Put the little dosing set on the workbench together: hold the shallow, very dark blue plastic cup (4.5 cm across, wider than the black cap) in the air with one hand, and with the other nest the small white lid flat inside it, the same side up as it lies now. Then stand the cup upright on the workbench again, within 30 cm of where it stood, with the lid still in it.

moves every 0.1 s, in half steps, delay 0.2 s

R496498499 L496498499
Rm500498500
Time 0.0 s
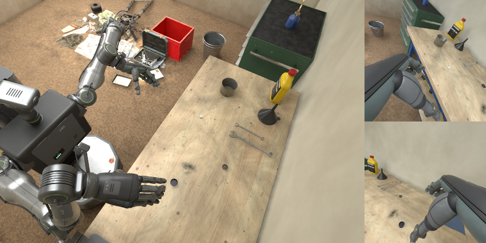C559 R486674291535588532593472476114t518487647i525624648m505625649r485625645l467623622e414713266 L475716423548560436437473427114t518513647i525376648m505376649r485375645l467377622e417700517

Ri497500500m500477498r500488501l500497501
Ri495500500m500448482r500451492l502474508
Ri494500499m502436454r502430465l507437495 L498498500
Rm503455450r503442437l509429462
Ri498502499m502481465r503474445l506455446
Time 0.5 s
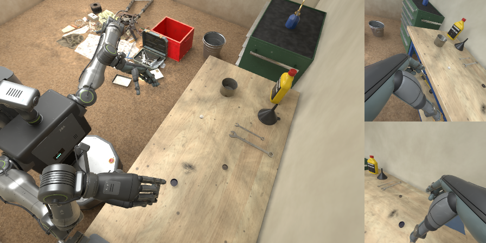C559 R486674291535588532593472476091t518487647i520622649m505570628r485574634l469591630e414712266 L475716423548560436437472427114t518513647i525376648m505376649r485375645l467377622e417699517

Rl501488458
Rm500498492l500500484
Rm500500494r500500498l501500497
Rl501500498 Lm500502500
Li498500500m500523498r500512501l500503502
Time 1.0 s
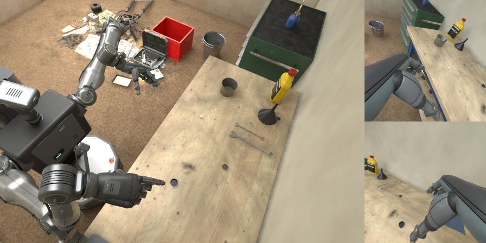C559 R486674291535588532593472476081t518487647i518621649m507551589r488548579l475545575e414712266 L475716423548560436437472427114t518513647i525376648m505376649r485375645l467377622e417699517

Rl501500498 Li495500500m500552482r500549492l502526508
Rl500500498 Li494500499m502564454r502570465l507563495
Lm503545450r503558437l509571461
Rl500501499 Li498499500m502519465r503527449l506545446
Rl500501499 Ll501512458
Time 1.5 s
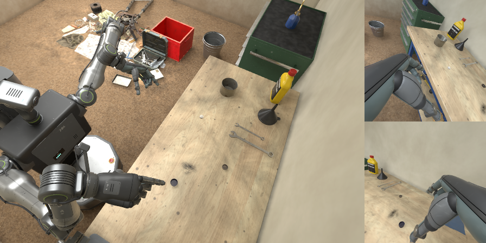C559 R486674291535588532593472476082t518487647i518621649m507552588r488548579l475546572e414712266 L475716423548560436437472427084t518513647i519376648m507446601r488452595l474452602e417699517

Li499500500m500501492l500500484
Lm500500494r500500497l501500497
Ll501500498
Lr500500497
Ll500500498
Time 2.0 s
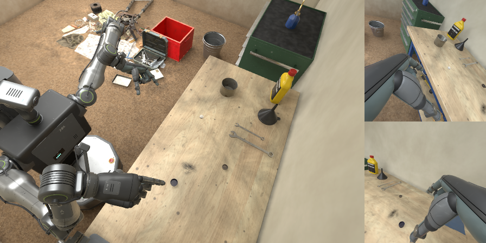C559 R486674291535588532593472476082t518487647i518621649m507552588r488548579l474546571e414712266 L475716423548560436437472427083t518513647i518376648m507448588r488453581l475455574e417699517

Lr500500498l500500498
R496494499 L496494499r500499499l500499499e506500499
R496486499e502490500 L496486499r500499499l500499499e506492499
R496476499e502480500 L496476499e506480499
R496466499e502470500 L498466500e504470499
R496456499e502460500 L498456500e502458498
R496446497e500450502 L498446500e494446499
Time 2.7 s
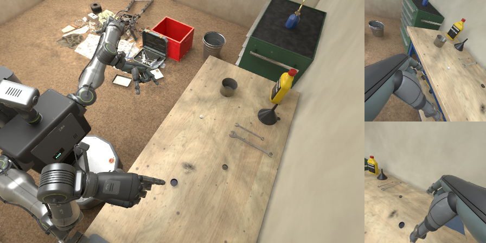C559 R486671291535588532593472476082t518487647i518621649m507552588r488548579l474546571e414709266 L475713423548560436437472427083t518513647i518376648m507448588r488452579l475454571e417696517

R496438499e499440504 L496436499e476428498
R496434499e499438504 L496434499e474426497
R496436499e499440504 L496436501e480430496
R496442499e500446502 L496442499e494442499
R498446500e502450502 L498444500e500446500
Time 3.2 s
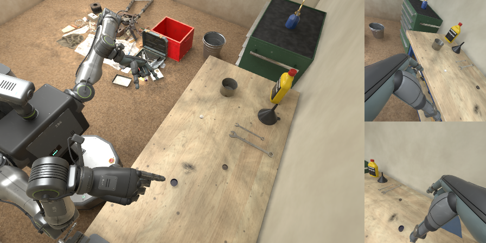C559 R486658291535588532593472476082t518487647i518621649m507552588r488548579l474546571e414697266 L475700423548560436437472427083t518513647i518376648m507448588r488452579l475453571e413682516

R498446500e502450502 L498444500e502448498
R496448499e502452500 L498446500e506450499
R496446499e502450500 L496446499e504448499
R496444499e502448500 L496444499e502446498
R496444497e502448500 L496444499e506448499
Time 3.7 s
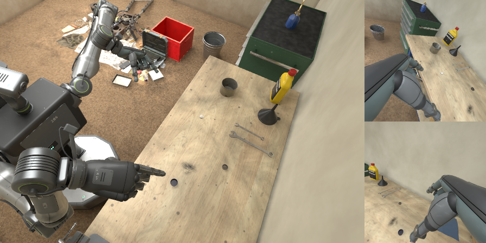C559 R486647291535588532593472476082t518487647i518621649m507552588r488548579l474546571e414685266 L475688423548560436437472427083t518513647i518376648m507448588r488452579l475453571e413671516

R496444499e502448500 L496444499e506448499
R496444499e502448500 L496444499e504446499
R496442499e502446502 L498442500e498444498
R496444499e502448502 L496444499e502448498
R494444499e502448500 L496444499e502448498
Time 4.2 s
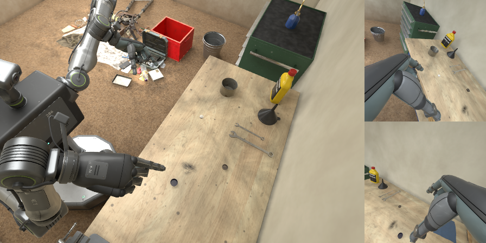C559 R486635291535588532593472476082t518487647i518621649m507552588r488548579l474546571e414673266 L475677423548560436437472427083t518513647i518376648m507448588r488452579l475453571e413659516

R496446499e502450500 L496444499e504448499
R496446497e502450500 L498444500e504448499
R496446497e502450500 L496446499e506450499
R496444499e502448502 L496446499e504448499
R496444499e502448502 L496444499e502448498
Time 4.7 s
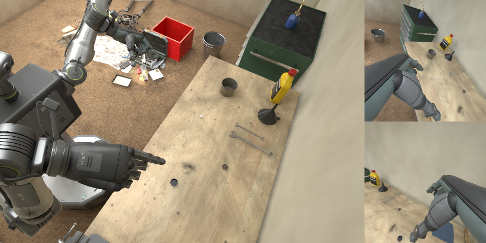C559 R486624291535588532593472476082t518487647i518621649m507552588r488548579l474546571e414662266 L475666423548560436437472427083t518513647i518376648m507448588r488452579l475453571e413647516

R496446499e502450502 L496444499e504448499
R496444499e502448502 L496444499e502446498
R496446499e502450500 L496446499e506448499
R496448499e502450500 L496448499e512452500
R496454499e504458499 L496452499e530466501
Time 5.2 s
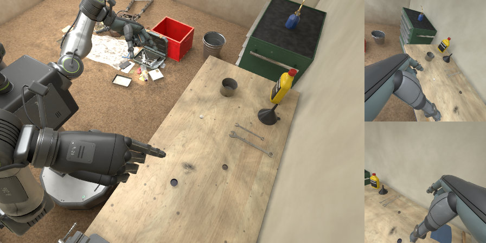C559 R486613291535588532593472476082t518487647i518621649m507552588r488548579l474546571e414650266 L475654423548560436437472427083t518513647i518376648m507448588r488452579l475453571e413635516

R496462499e504466499 L498462500e536478500
R496472499e502476498 L498472500e526484501
Le512490500
hold
hold
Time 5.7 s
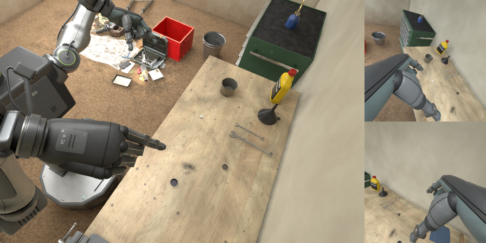C559 R487604291535588532593472476082t518487647i518621649m507552588r488548579l474546571e414643266 L475646423548560436437472427083t518513647i518376648m507448588r488452579l475453571e418630517

hold
hold
hold
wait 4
L505492495492498501500t500498501i500508502
L516486491484496501500t500494501i500511502
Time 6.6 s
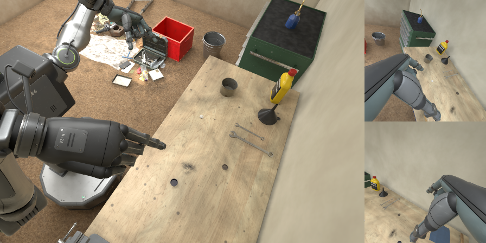C559 R486604291535588532593472476082t518487647i518621649m507552588r488548579l474546571e414643266 L475646423548560436437472427083t518513647i518376648m507448588r488452579l475453571e417630517

L528482489475494504500t500491501i500513501
L535482488471492505500t500489501i500511500e575550491
L541482485466490506500t500491500i500510499e599566483
L553480479457486511500i500510497
L565476475447484513500t500497498i500510491
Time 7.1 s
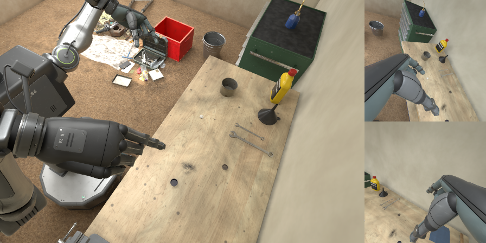C559 R486604291535588532593472476082t518487647i518621649m507552588r488548579l474546571e414643266 L482642420549550429442458430061t518500650i518394649m507448588r488452579l475453571e428637516

L576478471442480518500t500495500i500510487
L580482472439478522500t499491500i501509484
R494496499 L583490470439478526500t500491498i501504492
L589500469440476528500t500490491i501502494
R498498500 L585508466442476530500t501489484
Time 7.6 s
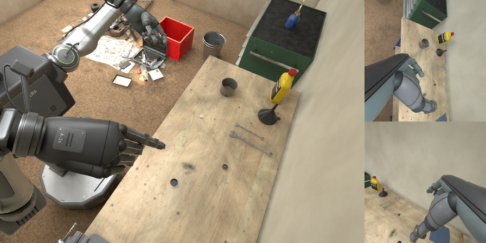C559 R486604291535588532593472476082t518487647i518621649m507552588r488548579l474546571e414643266 L498637414555525420459425448043t518490648i519411631m507448588r488452579l475453571e448651509

L582512464445476533500t501489485i500501500
L580522460447476535500t500491499i501506499m500500499r500500498l500500498
L581530456449476538500t499503504i500501500m501500500r500500499l500500499
L580540451450476542500t500500495m500500501r500500501
L577546447453476544500t501501492m500500501r500500501l501500501
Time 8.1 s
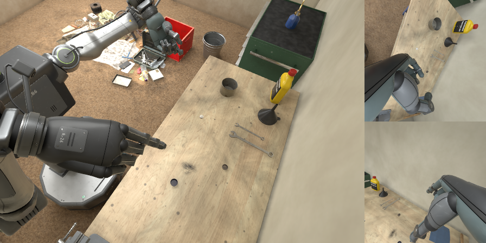C559 R486604291535588532593472476082t518487647i518621649m507552588r488548579l474546571e414642266 L520641406566507425491402484029t518478637i520414629m508448588r488452578l474453570e465668496

L572556440455476547500t501499494
L567562433459476548500t500500498i500499500
L560570425461476550500
L555576420464476553500
L546586411468476555500
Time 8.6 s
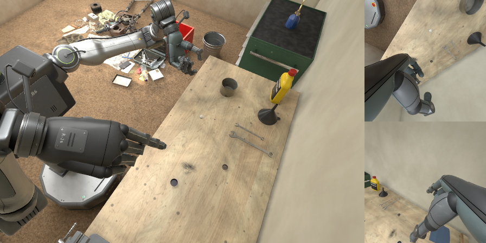C559 R486604291535588532593472476082t518487647i518621649m507552588r488548579l474546571e414642266 L535653394575508434524404515029t519477629i519412629m507448589r488452579l475453571e479685476

L539592405469478558500
L529596395473478558500
L519598392477478559500
R494498499 L508600388482480558500
L498600386484480558500
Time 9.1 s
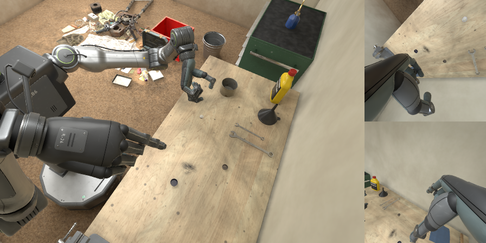C559 R486604291535588532593472476082t518487647i518621649m507552588r488548579l474546571e414642266 L545674374578528444556428541029t519477628i519412629m507448589r488452579l475453571e486701452

L486600384488482557500
L478598384492484555500
L468596385494486554500
L460594385497486552500
L449592385499486551500
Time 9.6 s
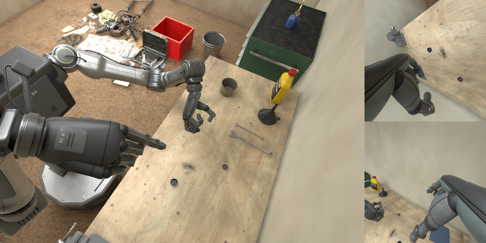C559 R486604291535588532593472476082t518487647i518621649m507552588r488548579l474546571e414642266 L543698349567555450574461555029t519477628i519412629m507448589r488452579l475453571e485713427

L443590388501486549500
L436588391504488547500
L432588394506490546500
L427590398508492544500
L424592405509492542500
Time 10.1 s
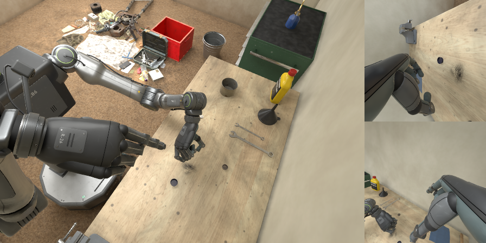C559 R486604291535588532593472476082t518487647i518621649m507552588r488548579l474546571e414642266 L529722323544579457577491563029t519477628i519412629m507448589r488452579l475453571e479722405

L431590421508494534500
L442588439506494525500
L460580462503496517500
L475568481503498509500
L487552496
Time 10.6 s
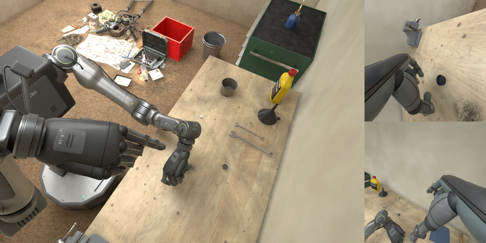C559 R486604291535588532593472476082t518487647i518621649m507552588r488548579l474546571e414642266 L516741308528589463575504566029t519477628i519412629m507448589r488452579l475453571e470731391

L492536499
L496520501
hold
hold
hold
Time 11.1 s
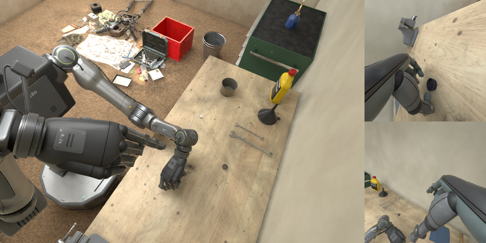C559 R486604291535588532593472476082t518487647i518621649m507552588r488548579l474546571e414642266 L515748308527589464575504566029t519477628i519412629m507448589r488452579l475453571e467735391

hold
hold
hold
L496494501
hold
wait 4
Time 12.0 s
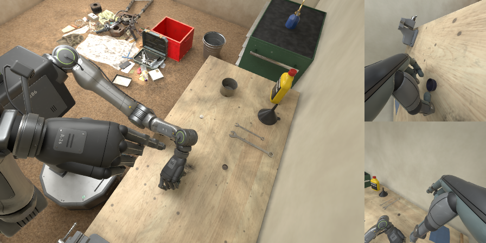C559 R486604291535588532593472476082t518487647i518621649m507552588r488548579l474546571e414642266 L515748308527589464575504566029t519477628i519412629m507448589r488452579l475453571e467735391

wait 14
L498504502
L498512500
L498518500
L498518500
L498518500
L498516502
L498512502
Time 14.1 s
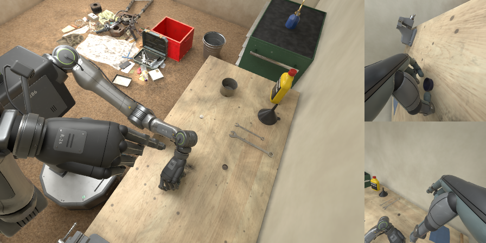C559 R486604291535588532593472476082t518487647i518621649m507552588r488548579l474546571e414642266 L515752308527589464575504566029t519477628i519412629m507448589r488452579l475453571e466737391

L498508502
Lt501500500
L498504500500500502500
hold
L496504499t502501501
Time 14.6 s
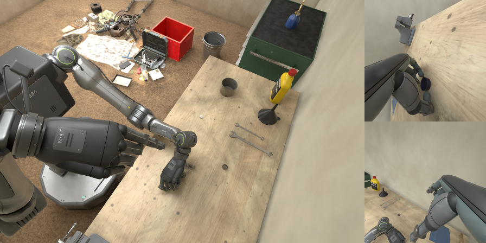C559 R486604291535588532593472476082t518487647i518621649m507552588r488548579l474546571e414642266 L515753308527589464575504566029t518476627i519412629m507448589r488452579l475453571e465737391

hold
hold
Lt503501502
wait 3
Lt503501502
hold
Lt504501502
hold
R500502500t500505501i500497500 Lt502498500i500502500
R511512506504496501500t500509501i500494500 L498504500t502494500i501505500
R522526514508492503500t500511501i500492500 L496502499t502491500i501509500
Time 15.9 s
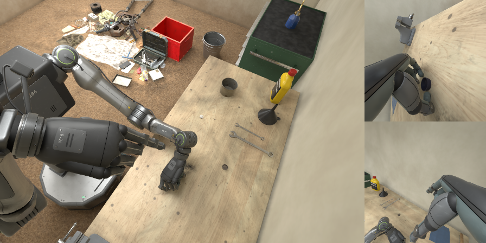C559 R486604291535588532593472476080t518488647i518620649m507552588r488548579l474546571e414642266 L515753308527589464575504566028t519476628i519412629m507448589r488452579l475453571e465737391

R537546523513486504500t500511500i500492499 L496500499t502489500i501510500
R546558528515482507500t500510500i500491500 Lt501500500i500501499m500500499r500500499l500500499
R551568533517480505500t500510500i500490500 Lt500501500i500500499m500500496r500500497l500500497
R551570535519478505500t500511500i500490500 Lt501500500i500501499r500500496
R548572539520476504500t500511500i500490500 Lm500500496l500500497
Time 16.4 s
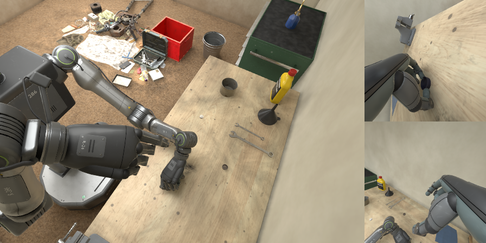C559 R494614296527586543596478484055t518506648i518605650m507552588r488548579l474546571e417649267 L515753308527589464575505566018t520469627i520419629m507448587r488452578l475453570e465737391

R546574539520476504500t500510500i500490500 Li500502500m500500496r500500497l500499497
R544578538518474501500t500510500i500495500 Lt500498500i500503500r500499497
R540578538520474500500t500502500i500495500 Lm500500497l500499498
R538580537523472498500t500503500i500496500 Lt501498500r500499498
R536580537525472498500t500501500i500497500 L498498500t501498500
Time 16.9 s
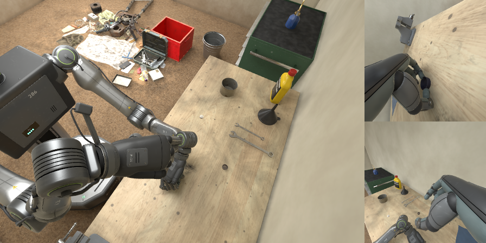C559 R503628304517581557598481498035t518520648i518593649m507552588r488548579l474546571e421662269 L515753308527589464575505566016t520468627i520420629m507448582r488452573l474452566e465737391

R534580535527474499500t500505499i500495499m500500497r500500497l501500498 L498496500
R533578532529476499500t500501500i499499500m501500500r500500501l501500500 L498490500i501503499r499499499
R531574532533482500500t500503500i500497500m501500500r500500499 L498478502
R529570530536484500500t500499500i500502500m500500502r500500501l500500501 L498462502
R529566530538488503500i500501500 L501442508500496500500r500500501
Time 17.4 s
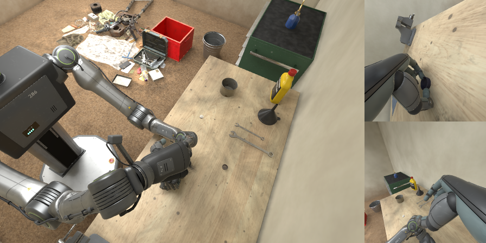C559 R512647314503566575597479514029t518523648i518588649m508552588r488548578l475546571e423675272 L515752308526589464575505566016t520468628i521421630m507448580r488451571l474452565e466737391

R528562527538492505500r500500501 L505424517500490500500
R528560527537496507500 L514412535500484500500
R526560525537498507500 L521408551500476500500
R528558525537498507500 L527410564500472500500
R526558523539500507500 L531414575500468500500
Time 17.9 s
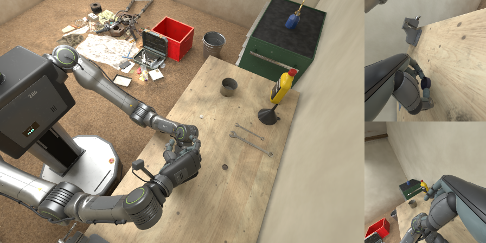C559 R518659320496545589596479515030t518522648i518589649m507552589r488548579l475546571e423688276 L517738312529589465570505571016t520468628i521421630m507448580r488451572l474452565e470732395

R526558525539502509500 L534420581500466500500
R526560523539504509500 L538426584500464500500
R526560525537506511500 L539430586500464500500
R524560523537508511500 L539432588500464500500i500503499
R524562525537508511500 L539432588500464500500
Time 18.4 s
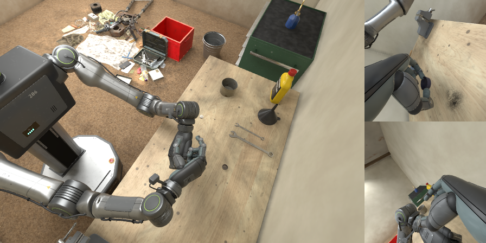C559 R525672326494515599598482508031t518522648i518589649m507552589r488548579l475546571e423699282 L526720331537589475548505588016t520468628i521421630m507448580r488451572l474452565e478726409

R522560526537510511500 L539432588500464498500r500500499
R521562528537510511500 L542430585500466498500
R521564532534512512500 L541428576500470500500
R522564536534514512500 L539424554500474500500
R519562542534514512500 L530426524502478500500
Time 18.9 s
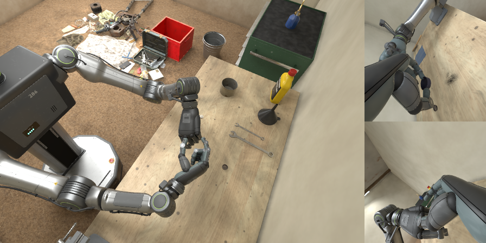C559 R532684332501488599599489498031t518522648i518589649m507552589r488548579l475546571e422711290 L535705350543589485524505597016t520468628i520421630m507448580r488451571l474452565e484717424

R516552548530512512500 L516444489502486498500
R512540549525512509500 L502466466
R508524546517508507500 L495486460
R503510541511506504500 L493492470
R499498530 L493496484
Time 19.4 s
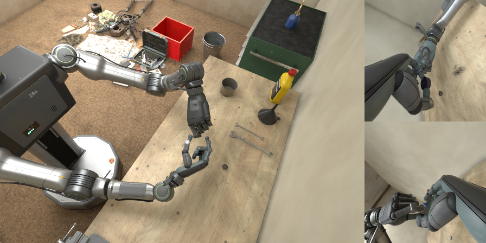C559 R537694340511469594599498488031t518522648i518589649m507552589r488548579l475546571e420721301 L540695350544589490514505599016t520468628i520421630m507448580r488451571l474452565e486708420

R496494522
hold
L496498497
hold
hold
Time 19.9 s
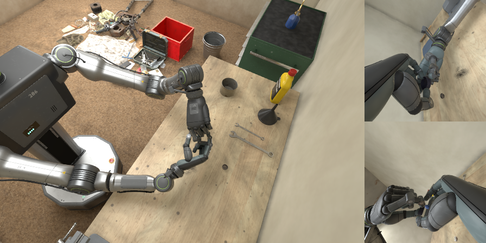C559 R538694346513466593599500486031t518522648i518589649m507552589r488548579l475546571e420722304 L539695348544589490514504599016t520468628i520421630m507448580r488451571l474452565e486708418

hold
R492496501
hold
hold
L494496497
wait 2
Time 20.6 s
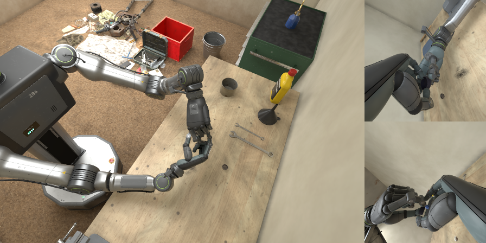C559 R538694346513466593599500486031t518522648i518589649m507552589r488548579l475546571e420722304 L539695348544589490514504599016t520468628i520421630m507448580r488451571l474452565e486708418

hold
hold
R492494501t500504500i500496500
R487492502t500507500i500493500
R485492503t500510500i500490500
R487494504
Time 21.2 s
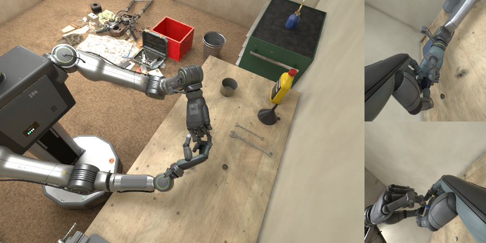C559 R537694346513466593599500486023t518527648i518584649m507552589r488548579l475546571e419722304 L539695347544589490514504599016t520468628i520421630m507448580r488451571l474452565e486708418

R489494502t500503500i500496499m500500498r500500499l500500499
Rt500502499i500497499m500500496r500500497l500500497
Rt500503499i500496499r500500496l501500497 L498498500500498500500
Rm500500496l501501497
Rm500500497r500501497l501501498
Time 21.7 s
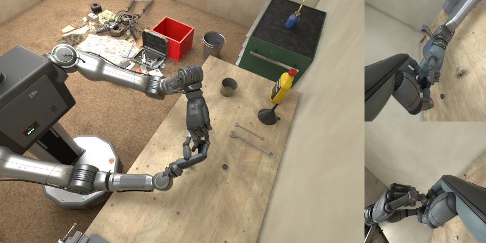C559 R536694347513466593599500486016t518532647i518580649m508552585r488548575l475547568e419724304 L539695347544589490514505599016t520468628i520421630m507448580r488451571l474452565e486708418

Rm500500497l500501498
Rr500501498
R492496501
R488494500
Rt500502500
R488494498
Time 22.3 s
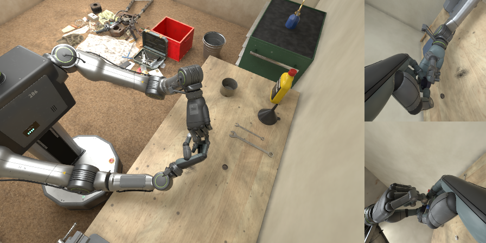C559 R536694347513466593599500486016t518532647i518580649m508552581r488549573l475548566e419725304 L539695347544589490513505599016t521468628i520421630m507448580r488451571l474452565e486708418

hold
Rt500501500
R494496499i501495499
Lt499498499m500500501r500500501
L496496499t499499500i500501500
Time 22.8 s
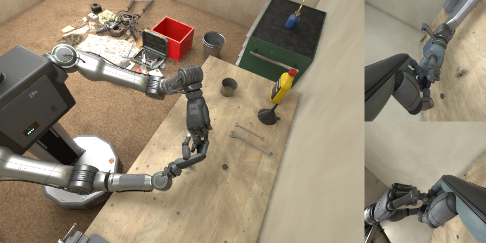C559 R535693347513466593599500486016t518532648i518580649m508552581r488549573l475548566e418726304 L539695347544589490513504599015t521468628i521421629m507448580r488451571l474452565e486708418

Lt500501500i500500501m500500499r500500499
L496494499i500499500m500500499r500500499
L496492499t500501500
L498488500t500501500i500499499
L496480499t500502500i500498500
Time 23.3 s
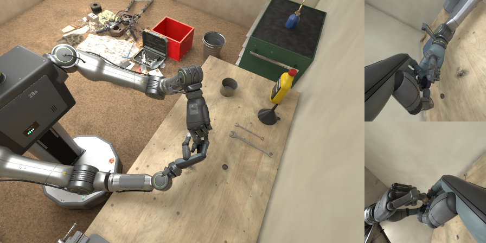C559 R536693347513466593599500486016t518532648i518579649m508552581r488549573l475548566e418725304 L539694347544589490513505599017t520469628i520420630m507448580r488451571l474452565e486708418

Rt500503499 L499470508t499507501i499494499m500500501r500500501l500500501
L498462522t499505500i499495500m500500504r500500502l501501503
L504468547m500500506r500501505l501501504
L507480574500500502500m500500506r500501505l501502503
L514506592501500504500m500500504r500501503l500500502
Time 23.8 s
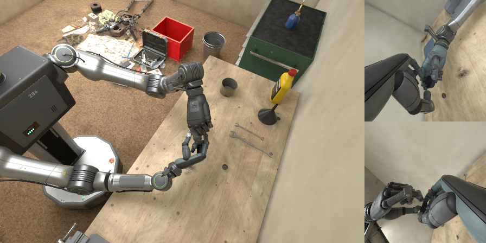C559 R535693346513466593599500486016t518532647i519579649m508552581r488549573l475548566e418725304 L539689351544589490513505599026t519475628i520414629m507448584r488451574l475453567e487704420

L517532599501502508500r500500503l500500502
L518554595502502511500m500500501
L519566589502500511500
L518574582502500511500
L518578580502500513500
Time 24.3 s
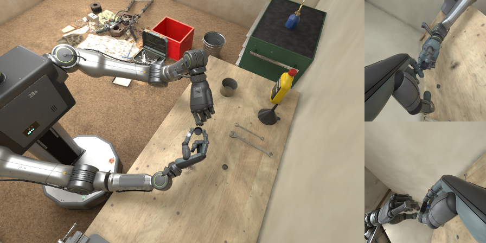C559 R536693347513466593599500486016t518532647i519579649m508552581r488549573l475548566e418725304 L543694369540591490514505599026t519475628i520414629m507448588r488452578l474454570e487706439

L518580578504500513500
L519582577504500513500
L518586572504500513500
L516588570504500513500
L514590568504502511500
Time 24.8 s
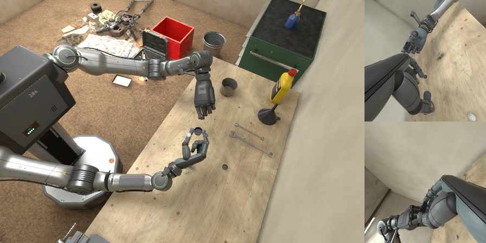C559 R536693347513466593599500486016t518532647i519579649m508552581r488549573l475548566e418725304 L547714388530595492514504599026t519475628i520414629m507448588r488452579l474454570e482712453

L515592564502502511500
L514592557503500509500
L510592548503500509500
L506586534
L502576521501500504500
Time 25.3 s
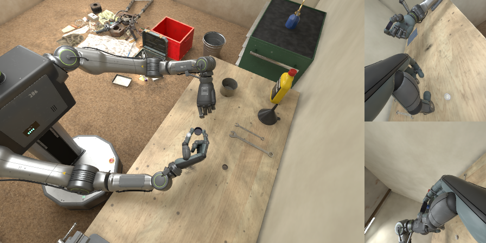C559 R536693347513466593599500486016t518532647i519579649m508552581r488549573l475548566e418725304 L551733401523597493514504599026t519475628i520414629m507448588r488452579l474454570e478718460

L498558510
L497540504
L496522499
hold
hold
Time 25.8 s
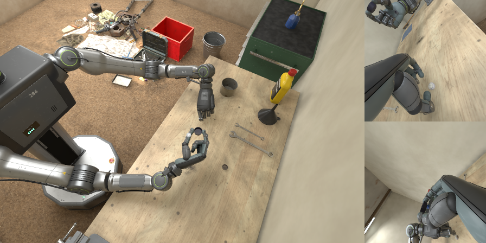C559 R536693347513466593599500486016t518532647i519579649m508552581r488549573l475548566e418726304 L551748405520598494514503599026t519475628i520414629m507448588r488452579l474454570e475723461

hold
L496498499
L498504498t500496500i500504500
Rt501503500 L498510498t501495500i501505500
L499514496
L496516497t500500499i500501500
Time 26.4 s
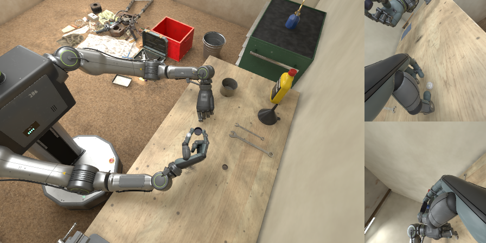C559 R535693347513466593599500486016t518532647i519579649m508552581r488549573l475548566e418725304 L551749404520598494514503599023t520473628i520416629m507448588r488452579l474454570e475724461

L496516497t500499499i500502499m500500497r500500497l501500498
L498514500t500500501i500501500m500500501r499500500l500500501
L498510500t500501501i500501500m500500501r500500501l500500501
L498506500t500499500i500502500m500500499r500500499l500500499
L496502499t500499500i500499500m500500501r500500501l501500500
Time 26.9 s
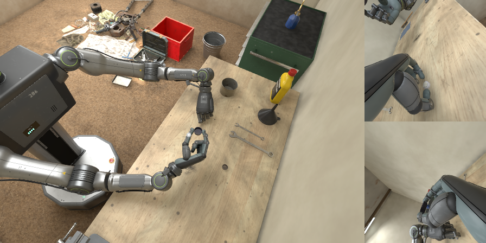C559 R536693347513466593599500486016t518532648i519579649m508552581r488549573l475548566e418725304 L552753404520598494514503599018t520470628i520420629m507449587r488452578l474454570e474726460

Lm500500501
Lr500500501
Li500499501
hold
Lt501498501i500501501
Lt501495500i500504500
Li500505500
Li500505500
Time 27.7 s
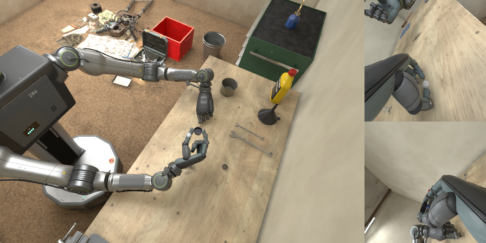C559 R535693347513466593599500486016t518532648i519579649m508552581r488549573l475548566e418725304 L552753404520598494514503599014t520466628i520421629m507449588r488452579l475454571e474726460

Li500505500
Lt500499500i500504500
Lt500498500i500504500
Lt500497501i500504501
Lt500502500i500500501
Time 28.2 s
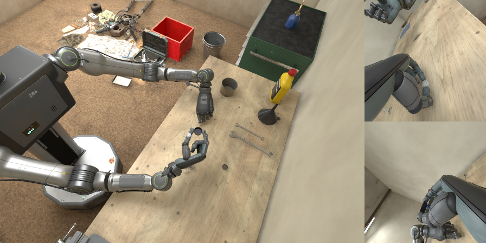C559 R535693346513466593599500486016t518532648i519579649m508552581r488549573l475548566e418725304 L552753404520598494514503599008t521463628i521426629m507449588r488452579l475454571e474726460

Lt500500499i500501499m500500499r500500499l500500499
Lt500498498i500502498m500500496r500500496l500500497
Li501503499
Lm500500496r500500496l501499497
Lm500500496r500500497l501499497
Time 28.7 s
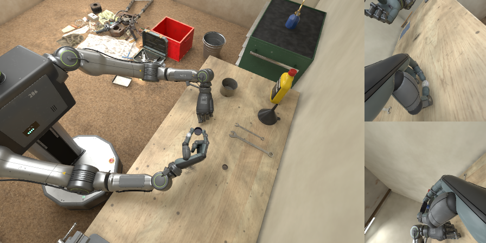C559 R536693347513466593599500486016t518532648i519579649m508552581r488549573l475548566e418725304 L552753404520598494514503599007t520463627i521427628m508448585r488452575l475454568e474726460

Lt501498500m500500496r500500497l501499497
Li500503500m500500496r500499497l500499497
L496498501
L496494501m500499498r500499498
L498488502t500497499r499498499
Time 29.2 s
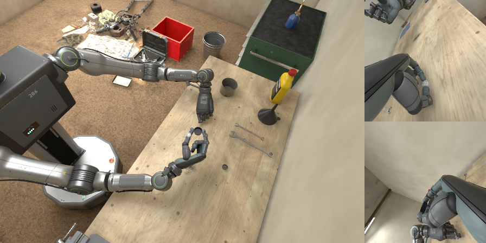C559 R535693347513466593599500486016t518532648i519579649m508552581r488549573l475548566e418725304 L552753404520598494514503599007t521463627i522428629m508448579r489452571l475452564e474726460

L498478500t500498500i500502500m500499500r499499500
L498466500m500500501l500500501
L495452495m500500502r500500501
L493438493t500497499r500500501
L491422482
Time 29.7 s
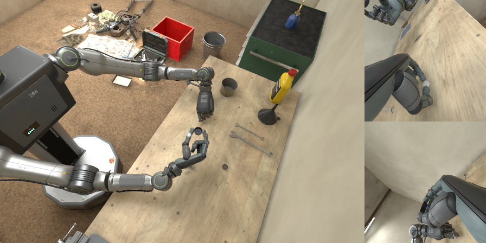C559 R536693347513466593599500486016t518532648i519579649m508552581r488549573l475548566e418725304 L552749404520598494514503599008t521463628i521428630m508448579r488451571l474452564e475724460

L488410474
L485400459
L481398450
L480398444
L476400439
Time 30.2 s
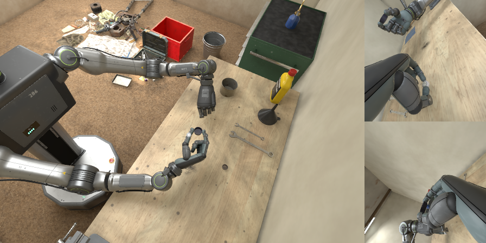C559 R536693346513466593599500486016t518532648i519579649m508552581r488549573l475548566e418725304 L550730398521598494514503599007t520463628i521428630m508448580r488451571l474452564e480716457

L475404435
L476406431
L474408428
L475408426
L473410424
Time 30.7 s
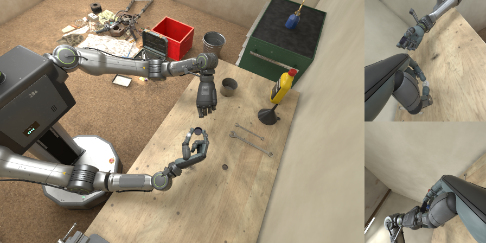C559 R536693347513466593599500486016t518532648i519579649m508552581r488549573l475548566e418725304 L545710384520598494514503599007t520463628i521428630m508448580r488451571l474452564e485707446

L473412424
L473416422i501503498m500500501r500500501l501501501
L474418418
L473428414
L475440410
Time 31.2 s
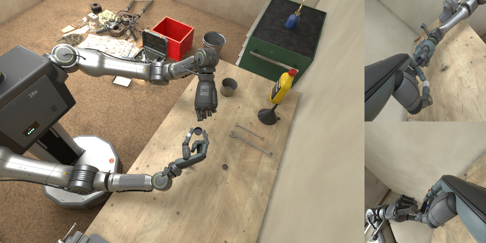C559 R536693347513466593599500486016t518532648i519579649m508552581r488549573l475548566e418725304 L540692367520598494514503599007t520463628i522429629m508448581r488451572l474452565e489697430

L479466415
L483490424
L488514445
L490526464
L493528482
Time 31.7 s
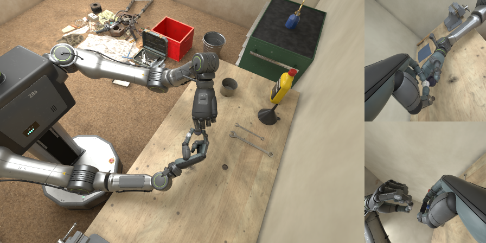C559 R536693346513466593599500486016t518532648i519579649m508552581r488549573l475548566e418725304 L537686349520598494514503599007t520463628i522429629m508448581r488451572l475453565e489693414

L495524493
L496514497
L496508497
hold
hold
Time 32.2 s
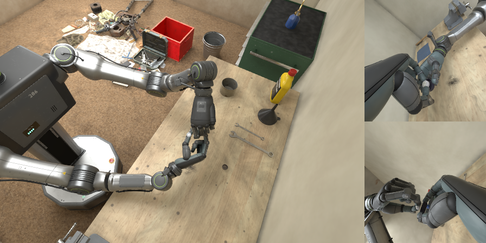C559 R536693347513466593599500486016t518532648i519579649m508552581r488549573l475548566e418725304 L537691348520598494514503599007t520463628i522429629m508448581r488451572l475453565e488697413

hold
Li500502499
Lt500499500i500501500
Lt500501500i500499500
hold
Lt500501500i500499500
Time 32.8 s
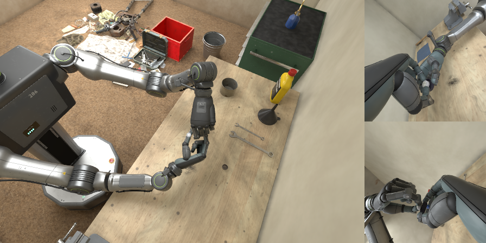C559 R536693346513466593599500486016t518532648i519579649m508552581r488549573l475548566e418725304 L537691348520598494514503599008t520463628i522428630m508448581r488451572l475453565e488697413

Lt500501500i500499500
Lt500503500i500497500
Lt500506500i499492500m500500503r500500502l500500502
Lt499509500i498490500m500501505
Lt499510502i498490500m500501505r500500502l500500503
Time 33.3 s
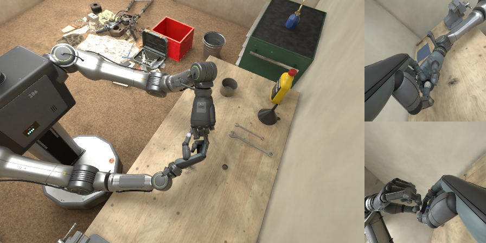C559 R536693346513466593599500486016t518532648i519579649m508552581r488549573l475548566e418725304 L537691348520598494514503599014t520467628i521424630m508448582r488451573l474453566e488697413

Lt500505500m500500504r500500502
Lr500500502l500500502
Li500499500r500500502
L496500499m500500501r500500502l501500502
L496504499r500501502
L496508499l501501501
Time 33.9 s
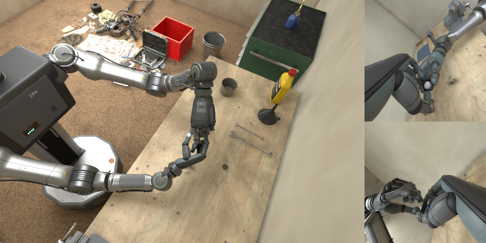C559 R536693346513466593599500486016t518532648i519579649m508552581r488549573l475548566e418725304 L537691348520598494514503599027t520475628i520414630m508448588r488451577l474453570e488697413

L496508499r500501501
L496508499
L496506499
hold
hold
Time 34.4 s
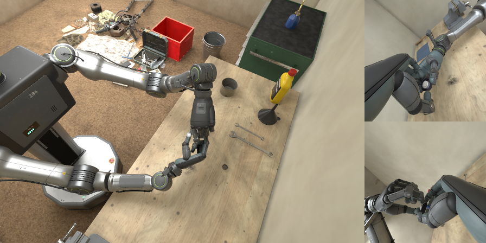C559 R536693347513466593599500486016t518532648i519579649m508552581r488549573l475548566e418725304 L537693348520598494514503599027t520475628i520414630m508448588r488452578l475454571e488699413

hold
L496500499t500498500i500502500
Lt500494500i500505500
L496502499t501491500i501509500
Lt501491500i501505500
L496500499t500499500i501505500
Lt499503499i500502499m500500499
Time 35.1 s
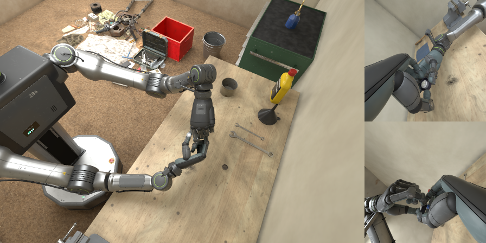C559 R536693347513466593599500486016t518532648i519579649m508552581r488549573l475548566e418725304 L537694348520598494514503599017t520469628i520420630m508448588r488452578l475454571e488699414

Lm500500496r500500497l500499497
Lt500499499i500504499l501500497
Lm500500496r500500496l501500497
Lm500500496r500500497l500500497
Lr500499497
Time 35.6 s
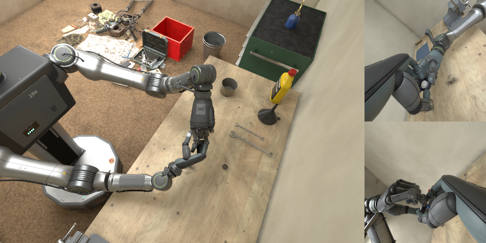C559 R536693347513466593599500486016t518531648i519579649m508552581r488549573l475548566e418725304 L537694348520598494514503599017t520470628i521422630m508448585r488452576l475453568e488700414

Lm500500497l500499498
Lr500499498
hold
Rt500503499i500498500
Rt500501500i500499500
R492498497t500499500i500500499
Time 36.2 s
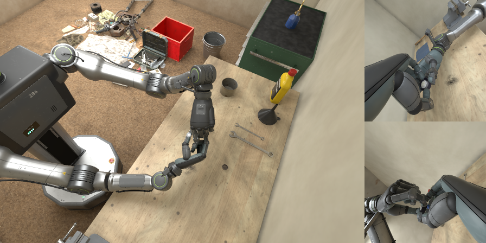C559 R536693347513466593599500486016t518532648i518579649m508552581r488549573l475548566e418725304 L537694348520598494514503599017t520469628i520422630m508448580r489451572l475452565e488700414

R493498495i500501500
R493498493t500499500i500501500 L496498501
R492498488t500499500i500501500 L497498508
R491496480t500497500i500503500 L499498516
R488492465t500494500i500507500m500500502r500500502l500500501 L501498531
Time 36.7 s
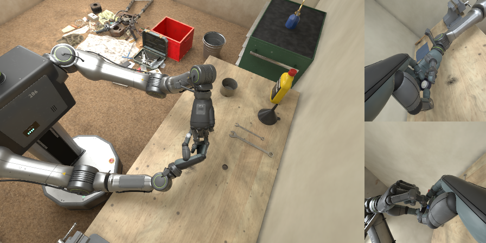C559 R535693345513466593599500486018t518530648i519580649m508552581r488549573l475548566e418726304 L537694348520598494514503599017t520469628i520422630m508448580r489451572l475452565e488700414

R486486451498500500500t500493500i499508500m500500503l500500502 L501502541
R485470436487500502500m500500505r500500502 L489522527500502500500
R484452428477500504500m500500505r500500502l500500502 L476546500500508500500
R484434428467500504500r500500502l500500502 L464562463500514500500
R484424432460500505500r500500502 L456568437502520500500
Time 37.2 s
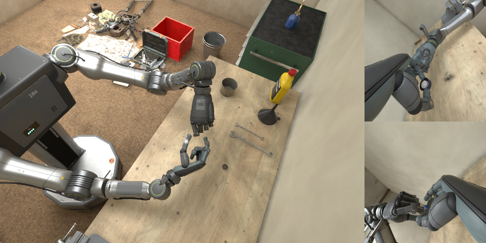C559 R534690335513472595599500486030t518523648i518589649m508552586r489549575l474548568e417725296 L536698353520598493516504599017t520469628i520422630m508448580r489451572l475452565e488703420

R487420439456500506500r500500502 L455566421500524500500
R486420445454500506500r500499502l501499501 L454562415500526500500
R487422447454500506500 L455560413500526500500
R487422449454500506500 L455562411500528500500
R489424449459500505500l500500501 L457564413500528500500i501504498l500500499
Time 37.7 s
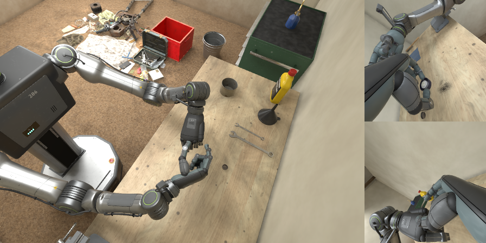C559 R532675322514503599599500486030t518522648i518589649m508552588r489548578l475547570e420710282 L527713337519598490532503595017t520469628i520422630m508448580r489451572l475452565e483714408

R488430453462500505500 L458566415500528500500
R489440459469500505500 L460570420500528500500
R490448468475500504500 L461576422500526498500
R490460474484500501500 L464582431498524498500
R493470482490500500500 L468588439498522500500
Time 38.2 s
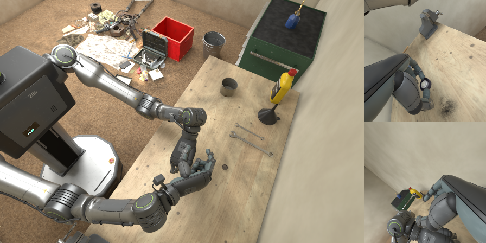C559 R530662311513531594599500486030t518522648i518589649m508552588r489548578l474547571e423690275 L518730317516598487553502585016t520469628i521423629m508448580r489451571l474452564e476720392

R494482489494500501500 L478586455498518500500
L485580471500514500500
L491568484
R496498501 L493554495
L494540499
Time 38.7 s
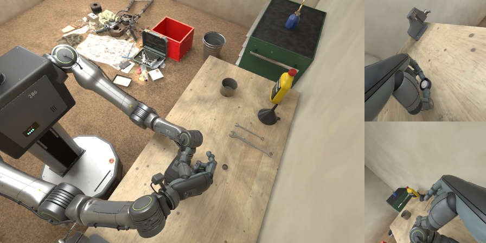C559 R530659309513534593599500486030t518522648i518589649m508552588r489548578l474547571e423684274 L515746309515598485562503578016t520469628i521423629m508448580r489451571l474452564e469727385

L496526501
L498516502
L498510502
hold
hold
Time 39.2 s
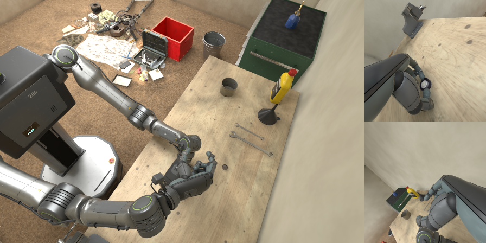C559 R530659309513534593599500486030t518522648i518589649m508552588r489548578l474547571e423684274 L514753309515598485562503578016t520470628i521423629m508448580r489451571l474452564e468730386

hold
hold
hold
hold
R497500504
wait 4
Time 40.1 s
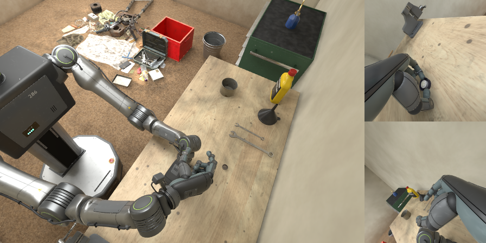C559 R530660309513534593599500486030t518522648i518589649m508552588r489548578l474547571e423684274 L514753309515598485562503578016t520469628i521422629m508448580r489451571l474452564e468730386

Li500501500
Lt500499500i500501500
Lt500501500i500499500
hold
Lt500502500i500499500
Lt500502500i500499500
Lt499506501i499495500
Lt499507501i499491500m500500504r500500502l500500502
Lt499507500i499491500m500500506r500502504l501502503
Li499496500m500500506l501502504
L498494500t500503500i500501500m500500504r500501503l501501503
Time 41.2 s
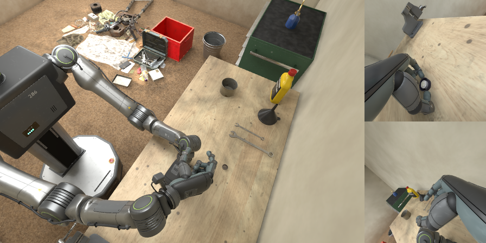C559 R530660309513534593599500486030t518522648i518589649m508552588r489548578l474547571e423684274 L514753309515598485562503578030t519478628i520412629m508448585r489452574l475454567e467730386

L498484500t500500501i500501500m500500503r500499504l500499504
L498468502t500497500
L495450503t500494500i500502500m500500498r499499500l500499499
L491434506t500498500i500500501m499500500r499500501l500500501
R496498501 L484416511i500501500m500500501l500500501
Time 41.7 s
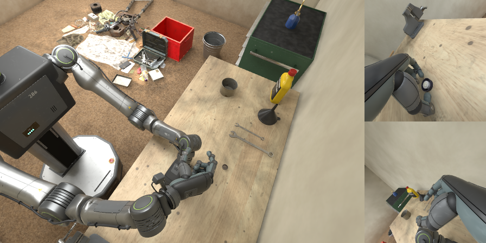C559 R530660309513534593599500486030t518522648i518589649m508552588r489548578l474547571e423684274 L514748309515598485562503578026t519475628i520414629m508448587r488452577l475453570e468728386

L474406520t501500500i500499500r500500501
L462402532
L456412539t500499500
L456426541
L461444534
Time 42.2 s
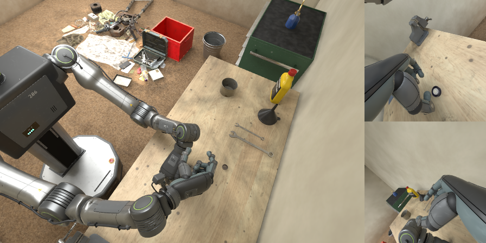C559 R530660309513534593599500486030t518522648i518589649m508552588r489548578l474547571e423684274 L509730314516598484562503578026t520475628i520413629m508448589r488452579l474453571e472725388

L471462525
L479476515
L488488508
hold
hold
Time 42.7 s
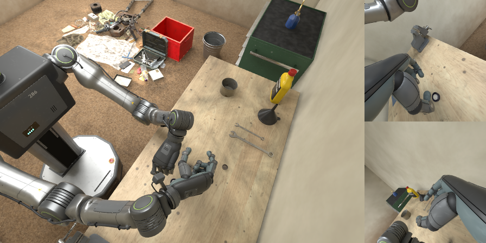C559 R530660309513534593599500486030t518522648i518589649m508552588r489548578l474547571e423684274 L503722319515598485562503578026t519474628i520413629m508448589r488452579l474453571e473724390

hold
hold
hold
hold
hold
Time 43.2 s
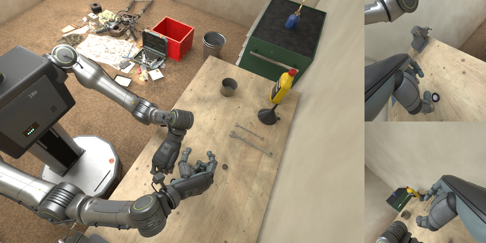C559 R530660309513534593599500486030t518522648i518589649m508552588r489548578l474547571e423684274 L503722319515598485562503578026t519474628i520413629m508448589r488452579l474453571e473724390

hold
hold
hold
hold
hold
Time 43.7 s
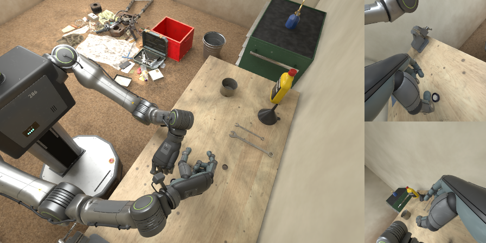C559 R530660309513534593599500486030t518522648i518589649m508552588r489548578l474547571e423684274 L503722319515598485562503578026t519474628i520413629m508448589r488452579l474453571e473724390

done
